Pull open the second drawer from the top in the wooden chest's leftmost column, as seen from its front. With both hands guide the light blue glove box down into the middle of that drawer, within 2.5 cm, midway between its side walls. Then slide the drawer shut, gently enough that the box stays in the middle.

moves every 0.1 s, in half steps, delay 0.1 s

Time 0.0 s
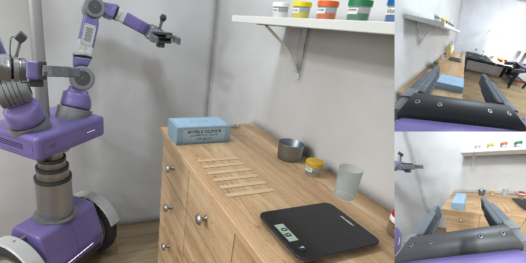C519 R412550492586507550550483415094e325505514 L470530621542507409409499458094e380503647

hold
R505512503
R511530509
R522554516
R533576523
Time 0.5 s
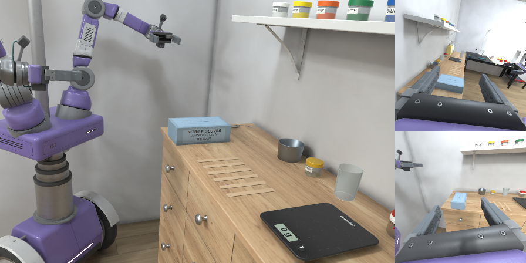C519 R414554493586507550550483415094e326506513 L470530621542507409409499458094e380503647

R538590527
R541596529500500500497
R541598529
R541598529501500502493
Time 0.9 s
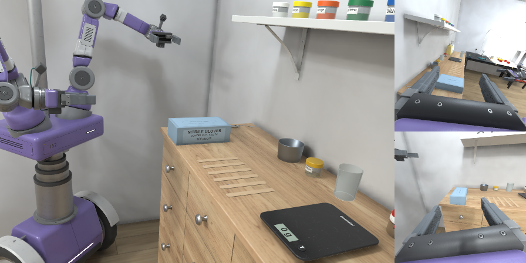C519 R422573499586506550551483415094e334510503 L470530621542507409409499458094e380503647

R541598529499502504500
R539598529498504507489
R538598527497504509500
R540600527498504513496
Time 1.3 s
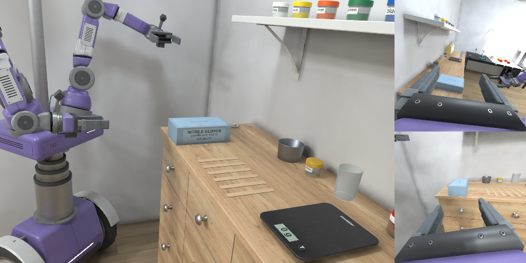C519 R431594505587509549550484415083e346520490 L470530621542507409409499458094e380503647

R542602526499506515500
R540600527497508516497
R538600527497508518500
R538600527497508518496
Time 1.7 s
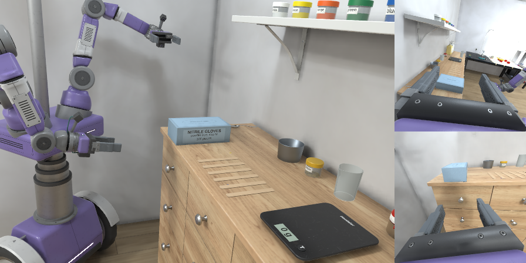C519 R440615511587519545547488413076e359533482 L470530621542507409409499458094e380503647

R540602525497508518500
R540602527498508520496
R540600527498508520500
R538600527497508518496
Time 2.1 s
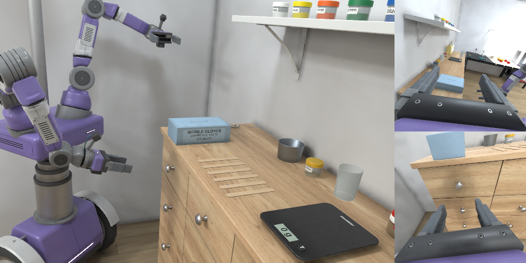C519 R448637517586532540544493410068e373547480 L470530621542507409409499458094e380503647

R538600525497508518500
R540600525497508518496
R542598526497508518500
R545596529497508518500
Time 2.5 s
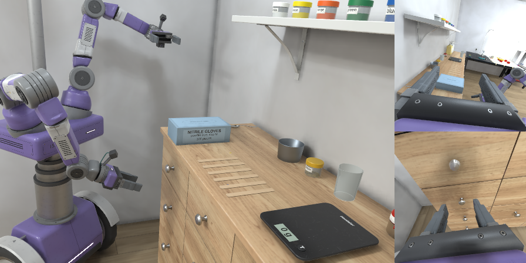C519 R457659523583543535540497408060e386562483 L470530621542507409409499458094e380503647

R552590529497508516500
R556584528498506513500
R552566523499504509500
R544546517
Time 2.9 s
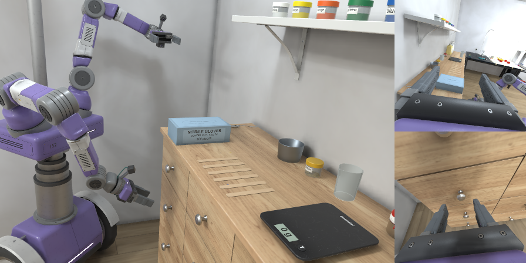C519 R468678529580552530535500407060e397577492 L470530621542507409409499458094e380503647

R529524511
hold
R502500499
hold
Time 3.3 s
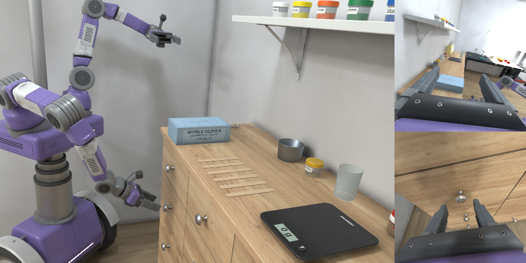C519 R473682531580553530535500406060e401583496 L470530621542507409409499458094e380503647

R500500500500502500496
R507506502
R521514506500500500490
R535522512
R543528515500500500496
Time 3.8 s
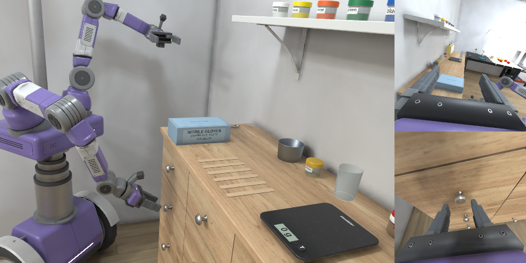C519 R475684531580553529534500406050e401585497 L470530621542507409409499458094e380503647

R540526514
R533520510
R521514508
R513510506
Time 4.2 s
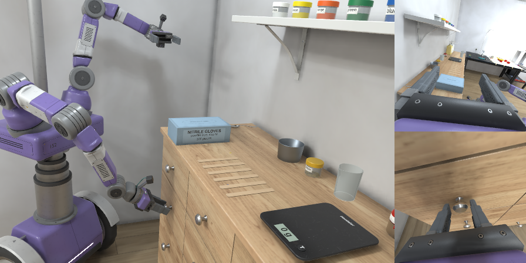C519 R483689534580553529534500406046e404592502 L470530621542507409409499458094e380503647

R507504502
hold
hold
R500500500498500501460
R500500500498500501460
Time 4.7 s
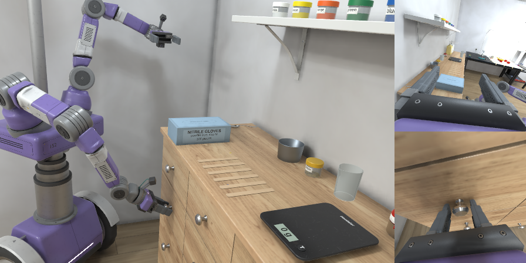C519 R485690535580553529534500406046e404594503 L470530621542507409409499458094e380503647

R500500500500500500460
hold
R499500498500500500460
R500500500500500500490
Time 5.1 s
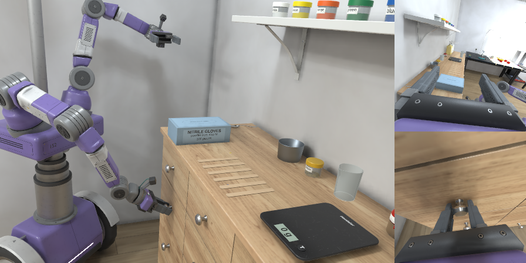C519 R485690535580553529534500406034e404594504 L470530621542507409409499458094e380503647

R500500500500500500490
R500500500500500500490
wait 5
R495500497
R486500496
R469500489
R450500483
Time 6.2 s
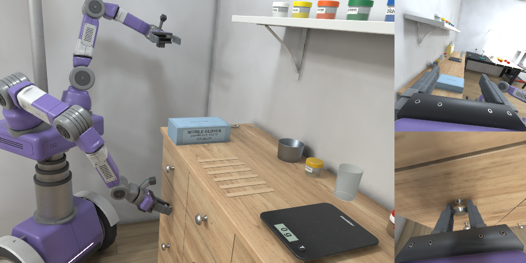C519 R485690534580553529534500406034e404594503 L470530621542507409409499458094e380504647

R433500476
R425500472
R421502471
R421502471
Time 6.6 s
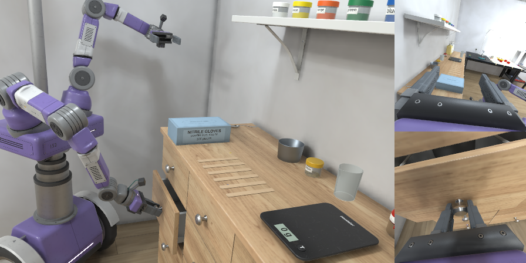C519 R474690530580553529534500406034e401591498 L470530621541507409409499458094e380503647

R420502469
R419502470
R419502470499500503500
R419502470
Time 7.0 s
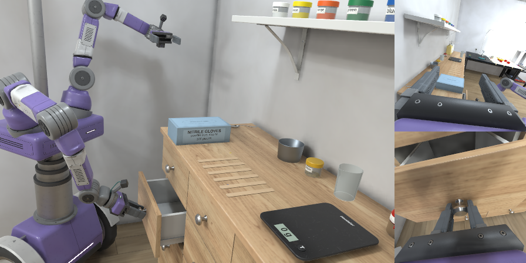C519 R458690525580552529534499406034e395588490 L470530621541507409409499458094e380503647

R420502469499502503500
R419502470
R419502470
R418502468
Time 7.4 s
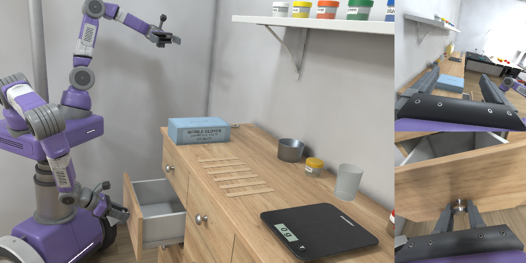C519 R443690519580552529534499406034e389587483 L470530621541507409409499458094e380503647

R419502470
R419502470
R418502468
R419502470
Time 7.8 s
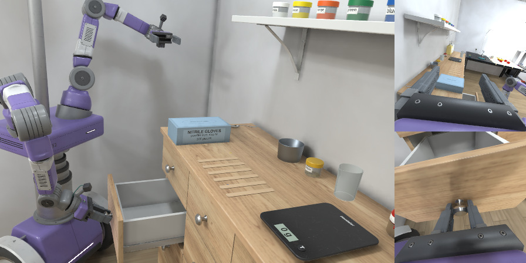C519 R428690514580552529534499406034e381587477 L470530621541507409409499458094e380503647

R420502469
R428502473
R442502477
R456502483
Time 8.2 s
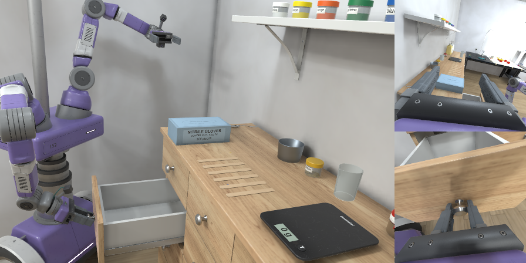C519 R414690508580552529534499406034e374587472 L470530621541507409409499458094e380503647

R468502487
R476502491
R483502493
hold
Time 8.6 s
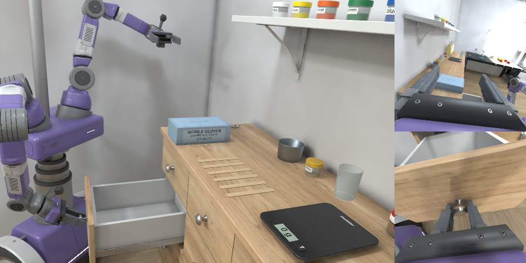C519 R408690506580552529534499406034e370587471 L470530621542507409409499458094e380503647

hold
R500500500500500500500
hold
hold
hold
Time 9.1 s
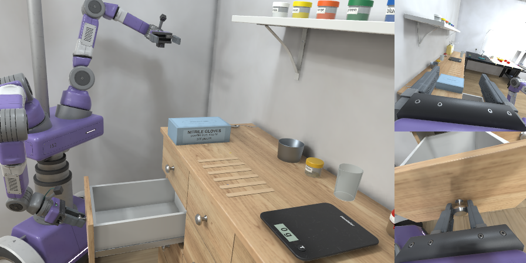C519 R408690506580552529534499406034e370587471 L470530621542507409409499458094e380503647

hold
R500500500500500500518
hold
hold
hold
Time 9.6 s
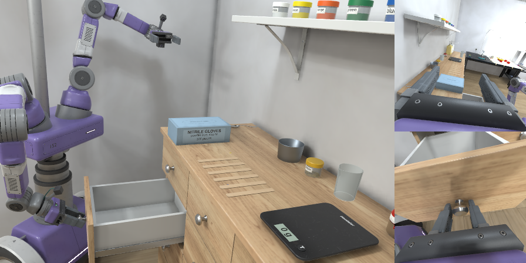C519 R408690506580552529534499406047e370587471 L470530621542507409409499458094e380503647

hold
hold
R491494497 L503504495
R471482489499502503500 L508510487
R459458484501502502500 L517520475503496501500
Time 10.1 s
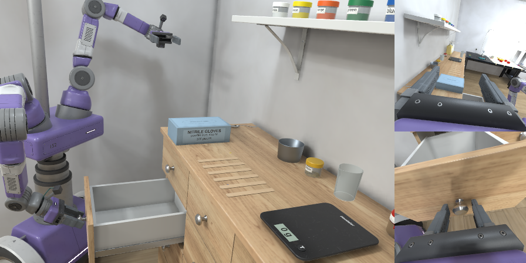C519 R406689506580552529534499406052e370587471 L470531620542507409409499458094e380504647

R464428487504502501500 L528534463506490504500
R477408493513502502500 L536542455509484508500
R492402501526504502500 L540548449511480509500
R506406504537506503500 L540550449512478511497
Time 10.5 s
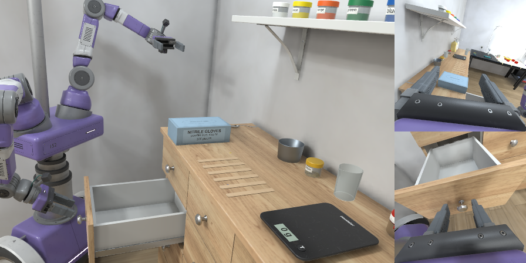C519 R400673503580552530532506405052e365573468 L477538612549513414413498451094e381504647

R516412503539506504500 L538550450511476513500
R526416502539506502500e500430519 L534546455511474513480
R534420501539506502500 L529540459509474514500
R540424501541504503500 L525536462509474514466
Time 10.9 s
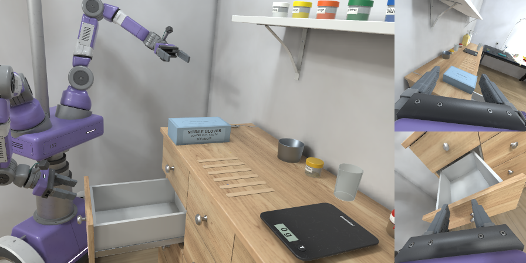C519 R403655504580544540527533409052e363556471 L485548602561524424423495436090e381503646

R549426501541504503500 L523536467509474514500
R554426499539504502493 L520534470508476516479
R558424498539504504500 L518532473506476517500
R563418498539504504484 L516530472506476517489
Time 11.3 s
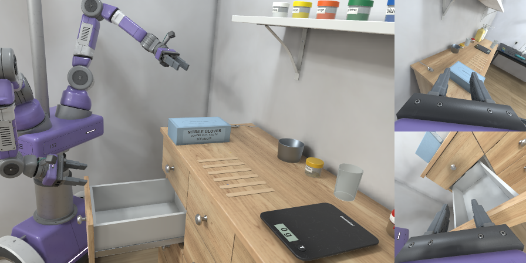C519 R414639504581533549524558422052e363546476 L489556595570535438437490423047e381503645

R568414496537502505500 L513530475506476517500
R563422498530500503484 L510524478505480515490
R547442497520500502500 L506518485504486511500
R533460498511500503500 L505510490503490508500
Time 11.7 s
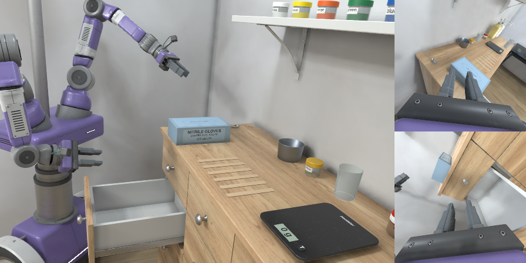C519 R427622504580523555521576438028e364537482 L492561589574546451451487414026e385504644

R527466499507500502500 L506504494501490504500
R527468499507500502500 L508504493501490504500
R533464498507498502491 L503514489503490509490
R551446500503496503500 L501524483505486515500
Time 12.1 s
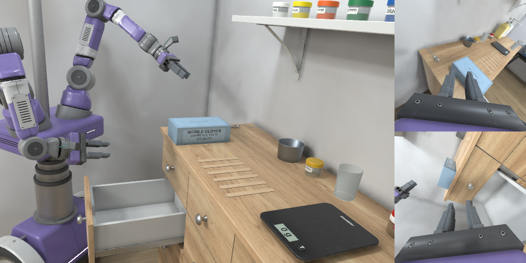C519 R433615503579521557520580443021e364533485 L493563588575550457458486410020e387504644

R568428503499494504492 L504524480504482520492
R580422505491492505500 L506524479504480520500
R582428507481490506495 L504524480504478520493
R584436512472488505500 L504524480506478519500
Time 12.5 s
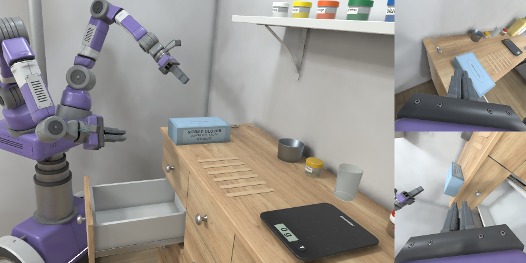C519 R448600504575526560520578441004e365526491 L494568584573561469472484405000e393505643

R584446519468488504495 L504524480504478520500
R582462524464490506500 L504526480504478518500
R578478527462490506500 L502526480504478518500
R573492529462492506500 L503526482506480519500
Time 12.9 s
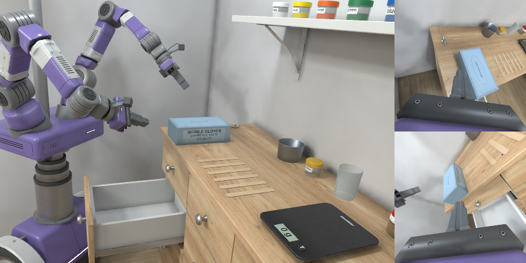C519 R466590508569544558523563426000e369521500 L494574579568571483490485402000e403508640

R569502532462492506500 L504526482505480522500
R568506533462492506500 L507528483504478520500e555526476
R565506531462492506500 L505528484504478520500
R566506527464492506500 L506530487506480519500
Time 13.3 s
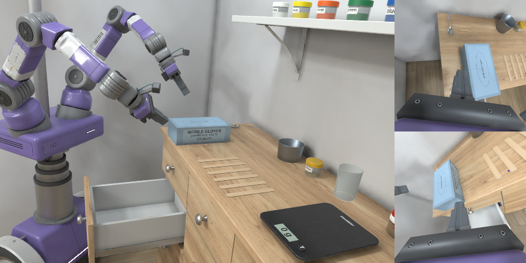C519 R480590515563562548526541413000e379522509 L495579575558581495508488401000e414512635

R567508524463492504500 L508532487504480520500
R569508524461492504500 L511534488504480520500
R571508525462494506500 L512534492504480520500
R574506526462494506500 L511534496506480519500
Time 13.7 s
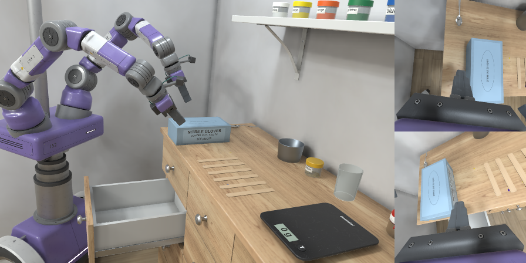C519 R495592520557575532531517406000e391526521 L497586573545589506524494403000e424519628

R575506524466494505500 L512532498506484517500
R566504520480496502500 L515528501503490509500
R550502517491500499500 L513522502501496504500
R527500510 L507512502
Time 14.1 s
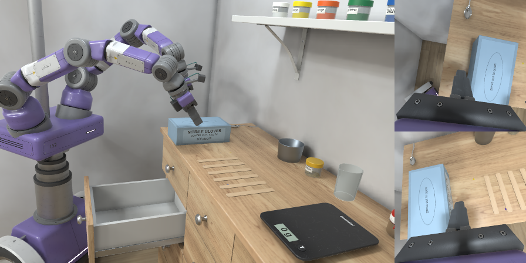C519 R509593525553582519534500406000e404540532 L500593573535593513534500406000e431525622

R509498503
hold
hold
R503510503 L504510499
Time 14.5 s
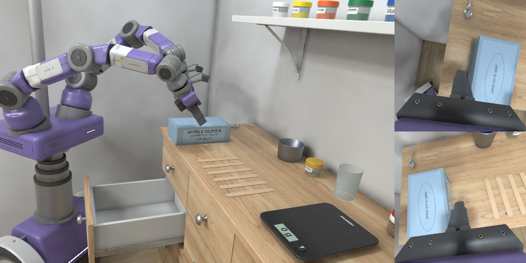C519 R512593526554582518533499406000e407544533 L501594573535593513534500406000e432526621

R509522508502498499500 L508524499
R515540512 L515544499
R519550513503498497500 L516556497500498500500
R520548517 L518558496
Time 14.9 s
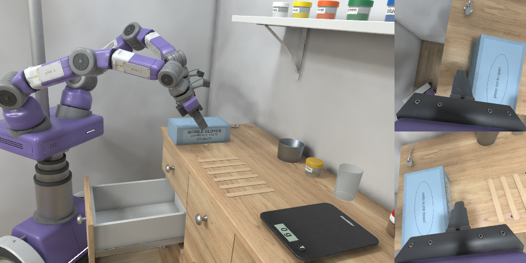C519 R514599528554582519534500406000e408547533 L503600573535593513534500406000e434529621

R516542516 L515550495
R508532516 L513534494
R501520516 L511520488
R498506513 L506510485
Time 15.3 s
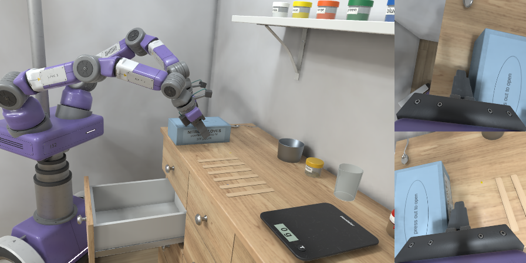C519 R516607531555581520534500406000e411553533 L506609572535593513535500406000e438534618

R497502509 L504504488
R497500511 L504500488
R496502514 L504500486
R496500512 L504500488
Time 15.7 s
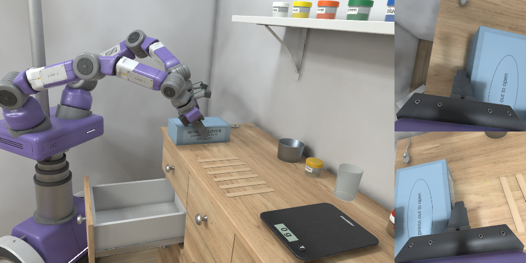C519 R516608533556581520534500406000e410551535 L507610569535593514535501406000e439536616

R495500516 L504500486
hold
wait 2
R497496516 L498496488
R494488515 L496488487
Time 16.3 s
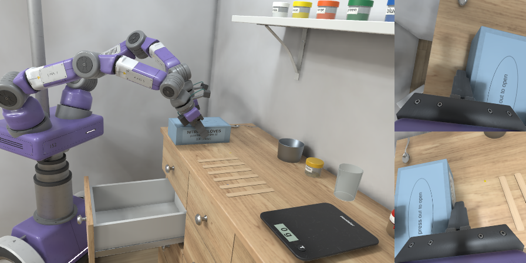C519 R515608533556581519533499406000e410550535 L507610569535593514535501406000e439536615

R492478513 L493478485
R489472512 L491470484
R489472512 L491468484
R492476513 L491474486
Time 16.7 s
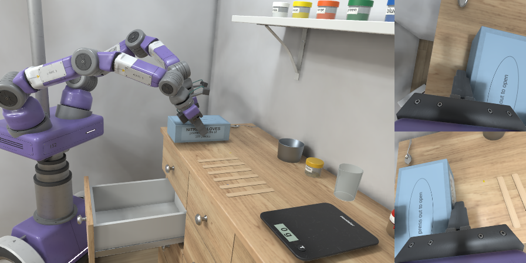C519 R514605533556581519533499406000e409547535 L506608568535593514535501406000e438535615

R494482515 L494480487
L496486489
L498490488
R499496515
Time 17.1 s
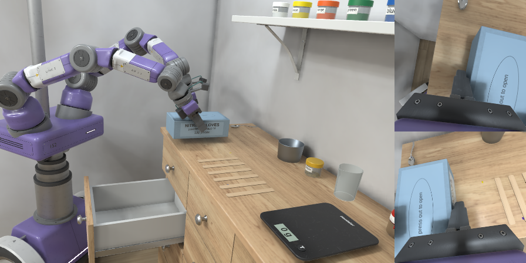C519 R513601532556581519533499406000e407545535 L505604568535593514535501406000e437533616

hold
R496496514 L498494486
R485496507 L486494482
R468496500 L468494475
R446494490e464440499 L446490463
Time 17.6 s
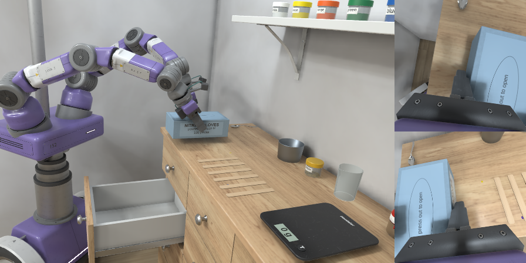C519 R512601532556581519533499406000e407543535 L504604567534593514535501406000e437533616

R429494481e451428493 L429490456
R417494477e443426481 L418490449
R409494473e436430471 L410492445
R406496472e434438467 L406492445
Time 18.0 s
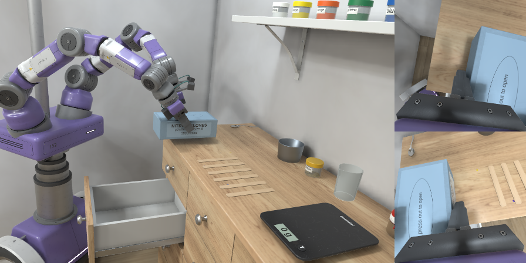C519 R499600525556580519533499406000e397529532 L491603561535593514535501406000e433528614

R405496472 L406490445
R407494472 L408490446
R407496472 L407492447
R407498472 L407494447
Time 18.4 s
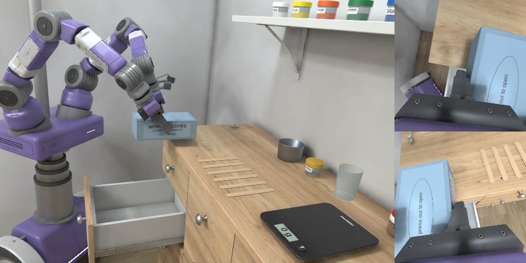C519 R480600516556580519533499406000e383518524 L472603552535593514535501406000e428523610

R407504472 L408498446
R414522476 L415518448
R426546480 L426540455e500514456
R451572493501496504500 L451568468
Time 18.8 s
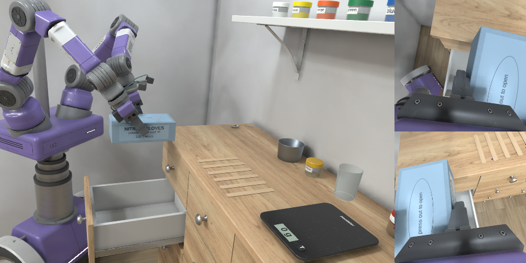C519 R461601507557580519533499406000e369512516 L453604543535593514535501406000e424521603

R474590504 L476586478
R489602512 L494596487
R497602516 L501596489
R499602517 L501596491
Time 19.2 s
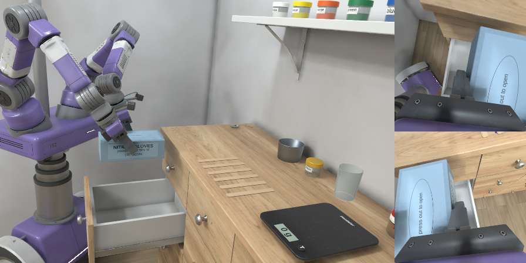C519 R455618504556581519534499406000e371518507 L446622539535593514535501406000e427528595

R501600516 L503594491
R501596516 L503590491
R501586516 L505580490
R499564517 L503560491
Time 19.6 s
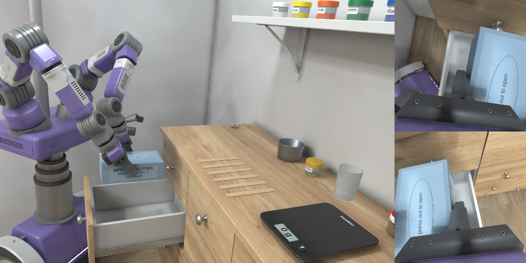C519 R455640504555581519534499406000e376533492 L447643540534593514535501406000e431538587

R501542516 L503540491
R501520516 L503518491
hold
hold
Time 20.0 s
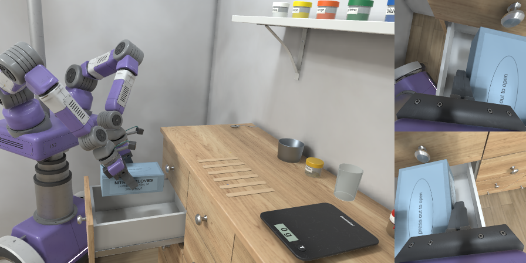C519 R455650504555581519534499406000e376545483 L447653540535593514535501406000e433545583

hold
R503514516 L505508490e506514498
R508530518 L510526492
R513552521 L515546495
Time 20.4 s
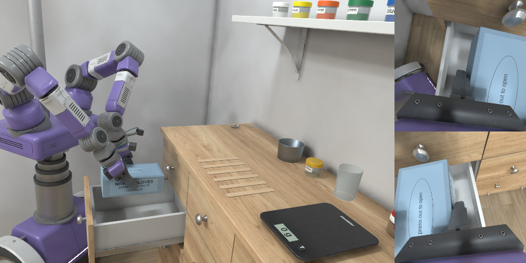C519 R456652505555581519534499406000e376546483 L448655540535593514535501406000e434546583

R520562523 L522560497
R521572525 L525568498
R523574524 L524570496
R520576523 L522570497
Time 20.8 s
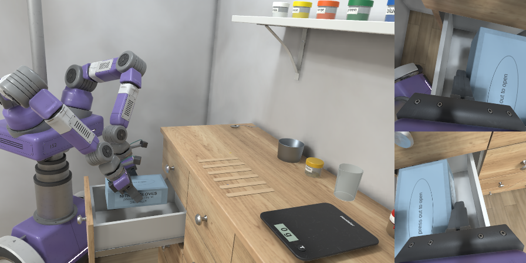C519 R460666506555581519534499406000e380560479 L452669542535593514535501406000e436555581

R518576522 L520572496
R513576521 L517574494
R511576520 L513572494
R506566519 L510560492
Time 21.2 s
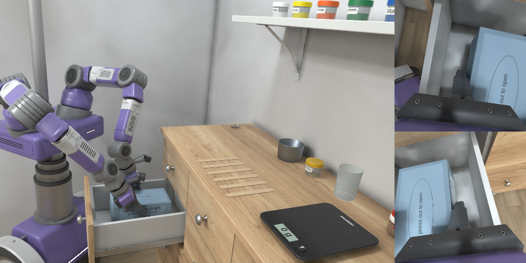C519 R464682507555581519534499406000e384577479 L455685543535593514535501406000e438568578

R504552518 L508546491
R501536516 L505532490
R499524515 L503520489
R499516515 L503512489
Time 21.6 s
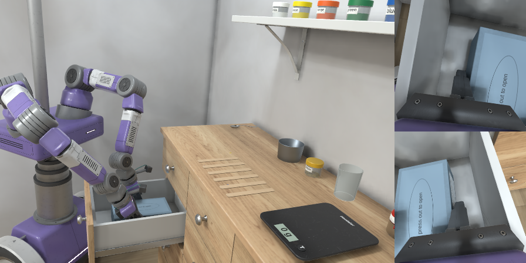C519 R465692508555581519534499406000e385588480 L456695544535593514535501406000e438577576

R499510515 L503506489
R499506517
L501500491
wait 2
R499502511 L501500496
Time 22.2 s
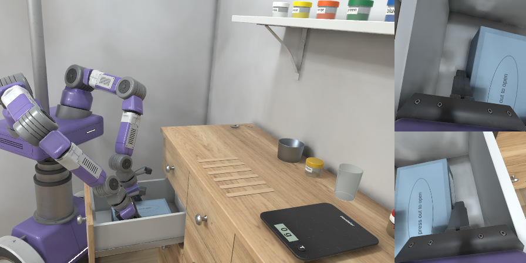C519 R465694507555581519534499406000e385590480 L456697543535593513535500406000e438579576

R501500504 L498498501
R501498497 L499498503
R502496493 L499496504
R502490493 L499490504500498500500
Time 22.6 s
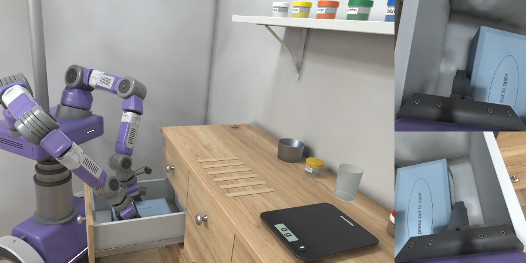C519 R465694507555581520535500406000e386590481 L456697544535593513534500406000e438579576

R501484496 L499482503
R497472499 L498470501
R497458499 L500456500
R497438499 L498438501
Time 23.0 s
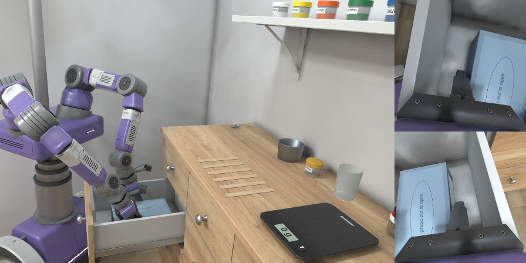C519 R465690507555581520535500406000e386586480 L456693544535593513535500406000e438575577

R496422499 L498422501
R482408497 L496408508
R468404498 L496402520
R452408495501500496500 L492404540
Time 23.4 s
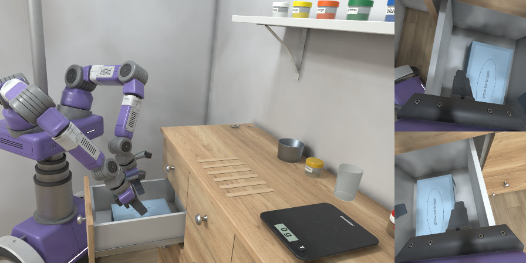C519 R463674506555581520535500406000e383571479 L455677545535593513535500406000e439562581

R437416495503500491500 L490412558
R420434495506500487500 L487420570
R411450493506500487500 L486422572500500500540
R403470492506500485500 L486424574
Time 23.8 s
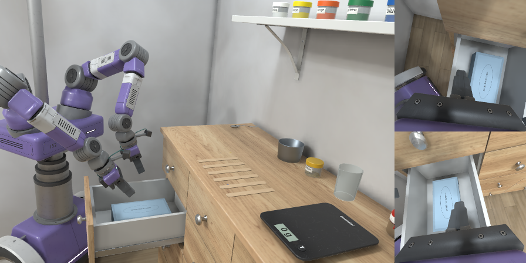C519 R450657505560577522534500406000e365560471 L453658556535593513535500406000e437543593

R397486494507498483500 L486426574500500500540
R397496494507500483500 L486428572503500501540
R397500494507500483500 L488434565503500501540
R397502494507500483500 L494460540500500500540
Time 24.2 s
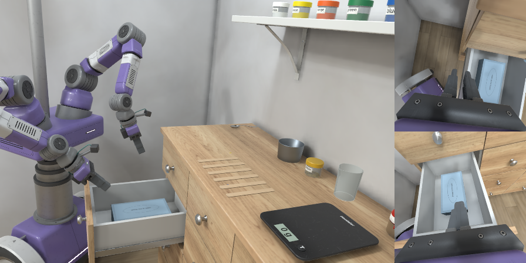C519 R429652504568569525534500406000e335567463 L450641571535593513535500406025e430527608

R397506494508500485500 L498488513500500500540
R410530496506500485500 L502500499500500500540
R429556500506500485500
R460580507504500488500 L500500500
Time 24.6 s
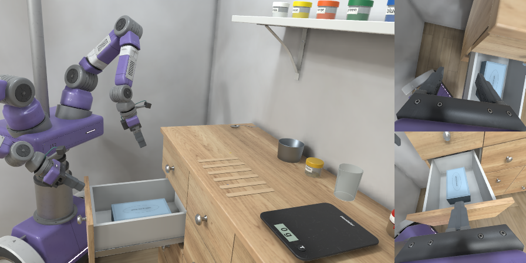C519 R408654503575560527534500406000e305576468 L449636576535593513535500406083e427522614

R489590510505500490500
R503578509
R504556507
R503528503
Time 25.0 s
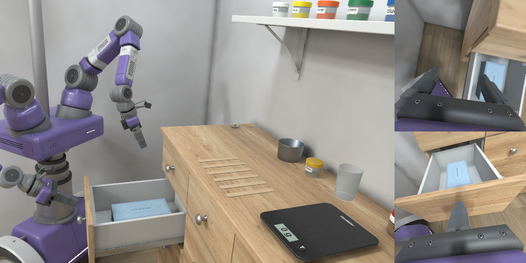C519 R403671504580553529534500406000e297596473 L449636576535593513535499406094e427522614

R501510502
hold
hold
R504500501
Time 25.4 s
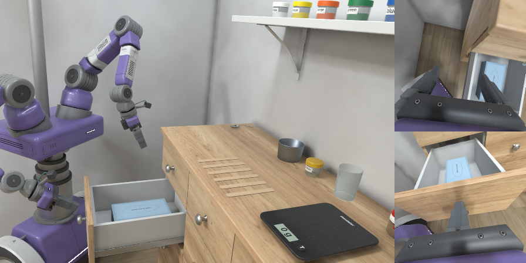C519 R403675505580553529534500406000e298599474 L449636576535593513535499406094e427522614

R509500501
R516500505
R521500508
R524500509
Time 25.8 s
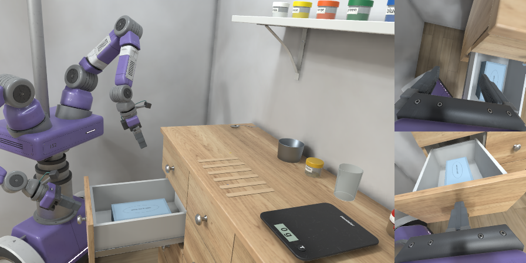C519 R406675506580553529534500406000e300600473 L449636576535593513535499406094e427522614

R528500510
R545500517
R567500524
R586498531
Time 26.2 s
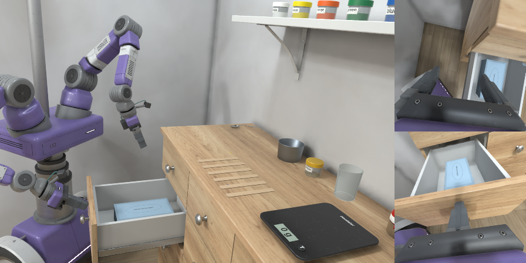C519 R412675508579554529534500406000e305603472 L449636576535593513535499406094e427522614

R592498535 L502502499
R596498536
R596498536
R596498536
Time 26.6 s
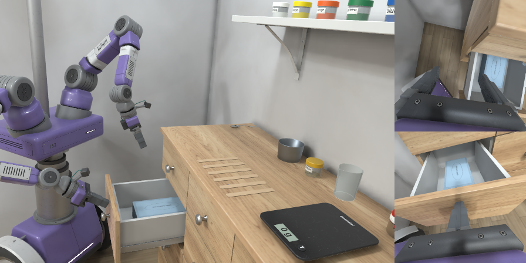C519 R431675515579554529534500406000e320611470 L449636576535593513535499406094e427522614

R594498536
R594498536
R596498536
R596498536
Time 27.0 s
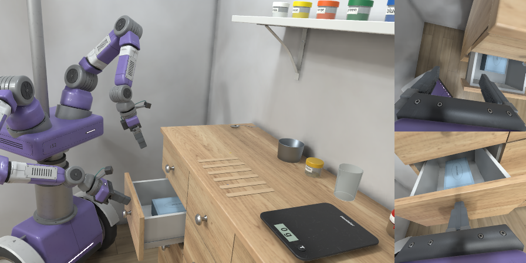C519 R449675521579554529534500406000e339616471 L449636576535593513535499406094e427522614

R594498536
R593498534
R593498535499498498500
R589498534
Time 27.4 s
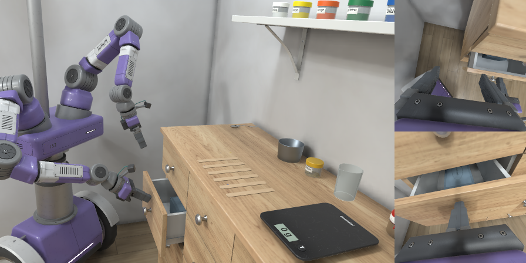C519 R468675528579554529534500406000e358618476 L449636576535593513535499406094e427522614

R580498531
R563498524
R544498517
R527498510
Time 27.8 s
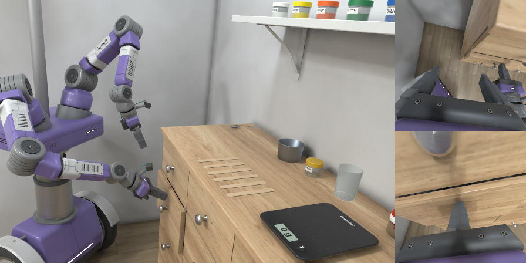C519 R482675533579554529535500406000e374617482 L449636576535593513535499406094e427522614

R517498507
hold
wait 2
R509498503
hold
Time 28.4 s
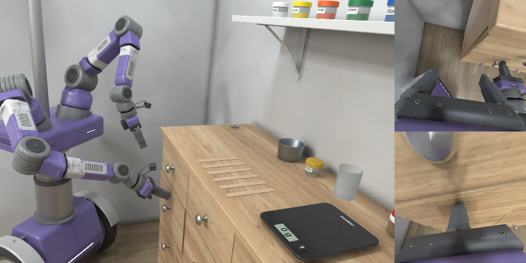C519 R484675534579554529535500406000e377617484 L449636576535593513535499406094e427522614

R512498504
hold
R510498505
R510498505
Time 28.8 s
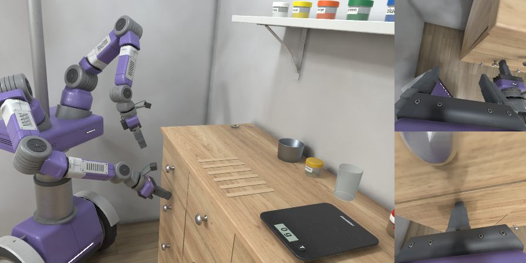C519 R485675535579554529535500406000e378616485 L449636576535593513535499406094e427522614

R512498504
R512498504
hold
hold
R493496498
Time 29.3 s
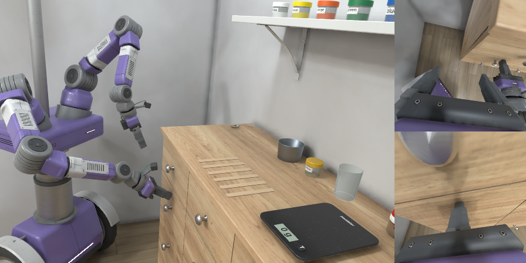C519 R486675535579554529535500406000e378616485 L449636576535593513535499406094e427522614

R469494489499500498531
R435490475
R413478466502500499540
R406468464500500500540
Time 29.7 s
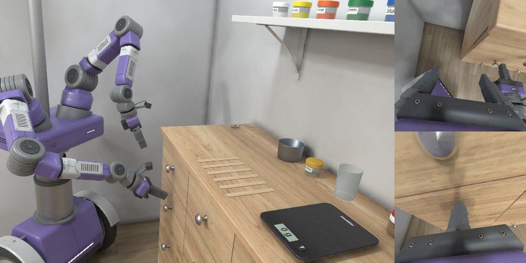C519 R479674533580553529535499406000e371617481 L449636576535593513535499406094e427522614

R411464466500500500540
R428468473500500500540
R448476481500500500540
R472488490500498500540
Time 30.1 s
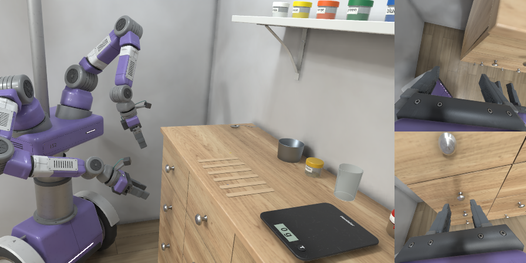C519 R461667525580553529534499406053e353613471 L449636576535593513535499406094e427522614

hold
hold
hold
hold
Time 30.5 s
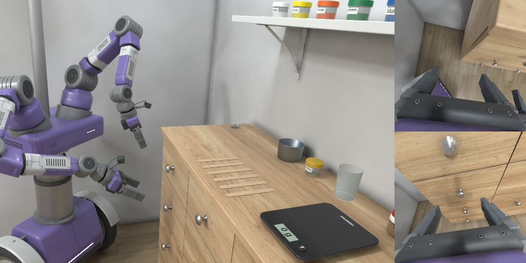C519 R457665524580553529535499406093e350611470 L449636576535593513535499406094e427522614

hold
hold
hold
hold
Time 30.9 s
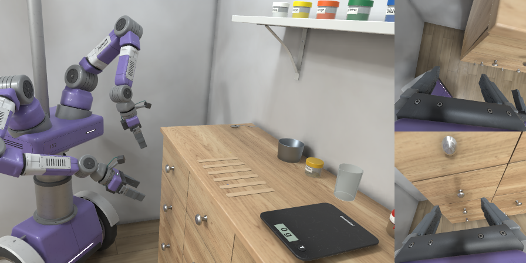C519 R457665524580553529535499406093e350611470 L449636576535593513535499406094e427522614

hold
hold
hold
hold
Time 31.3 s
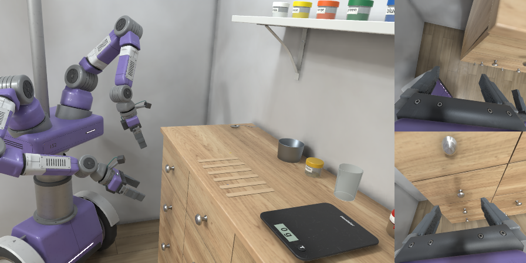C519 R457665524580553529535499406093e350611470 L449636576535593513535499406094e427522614

done
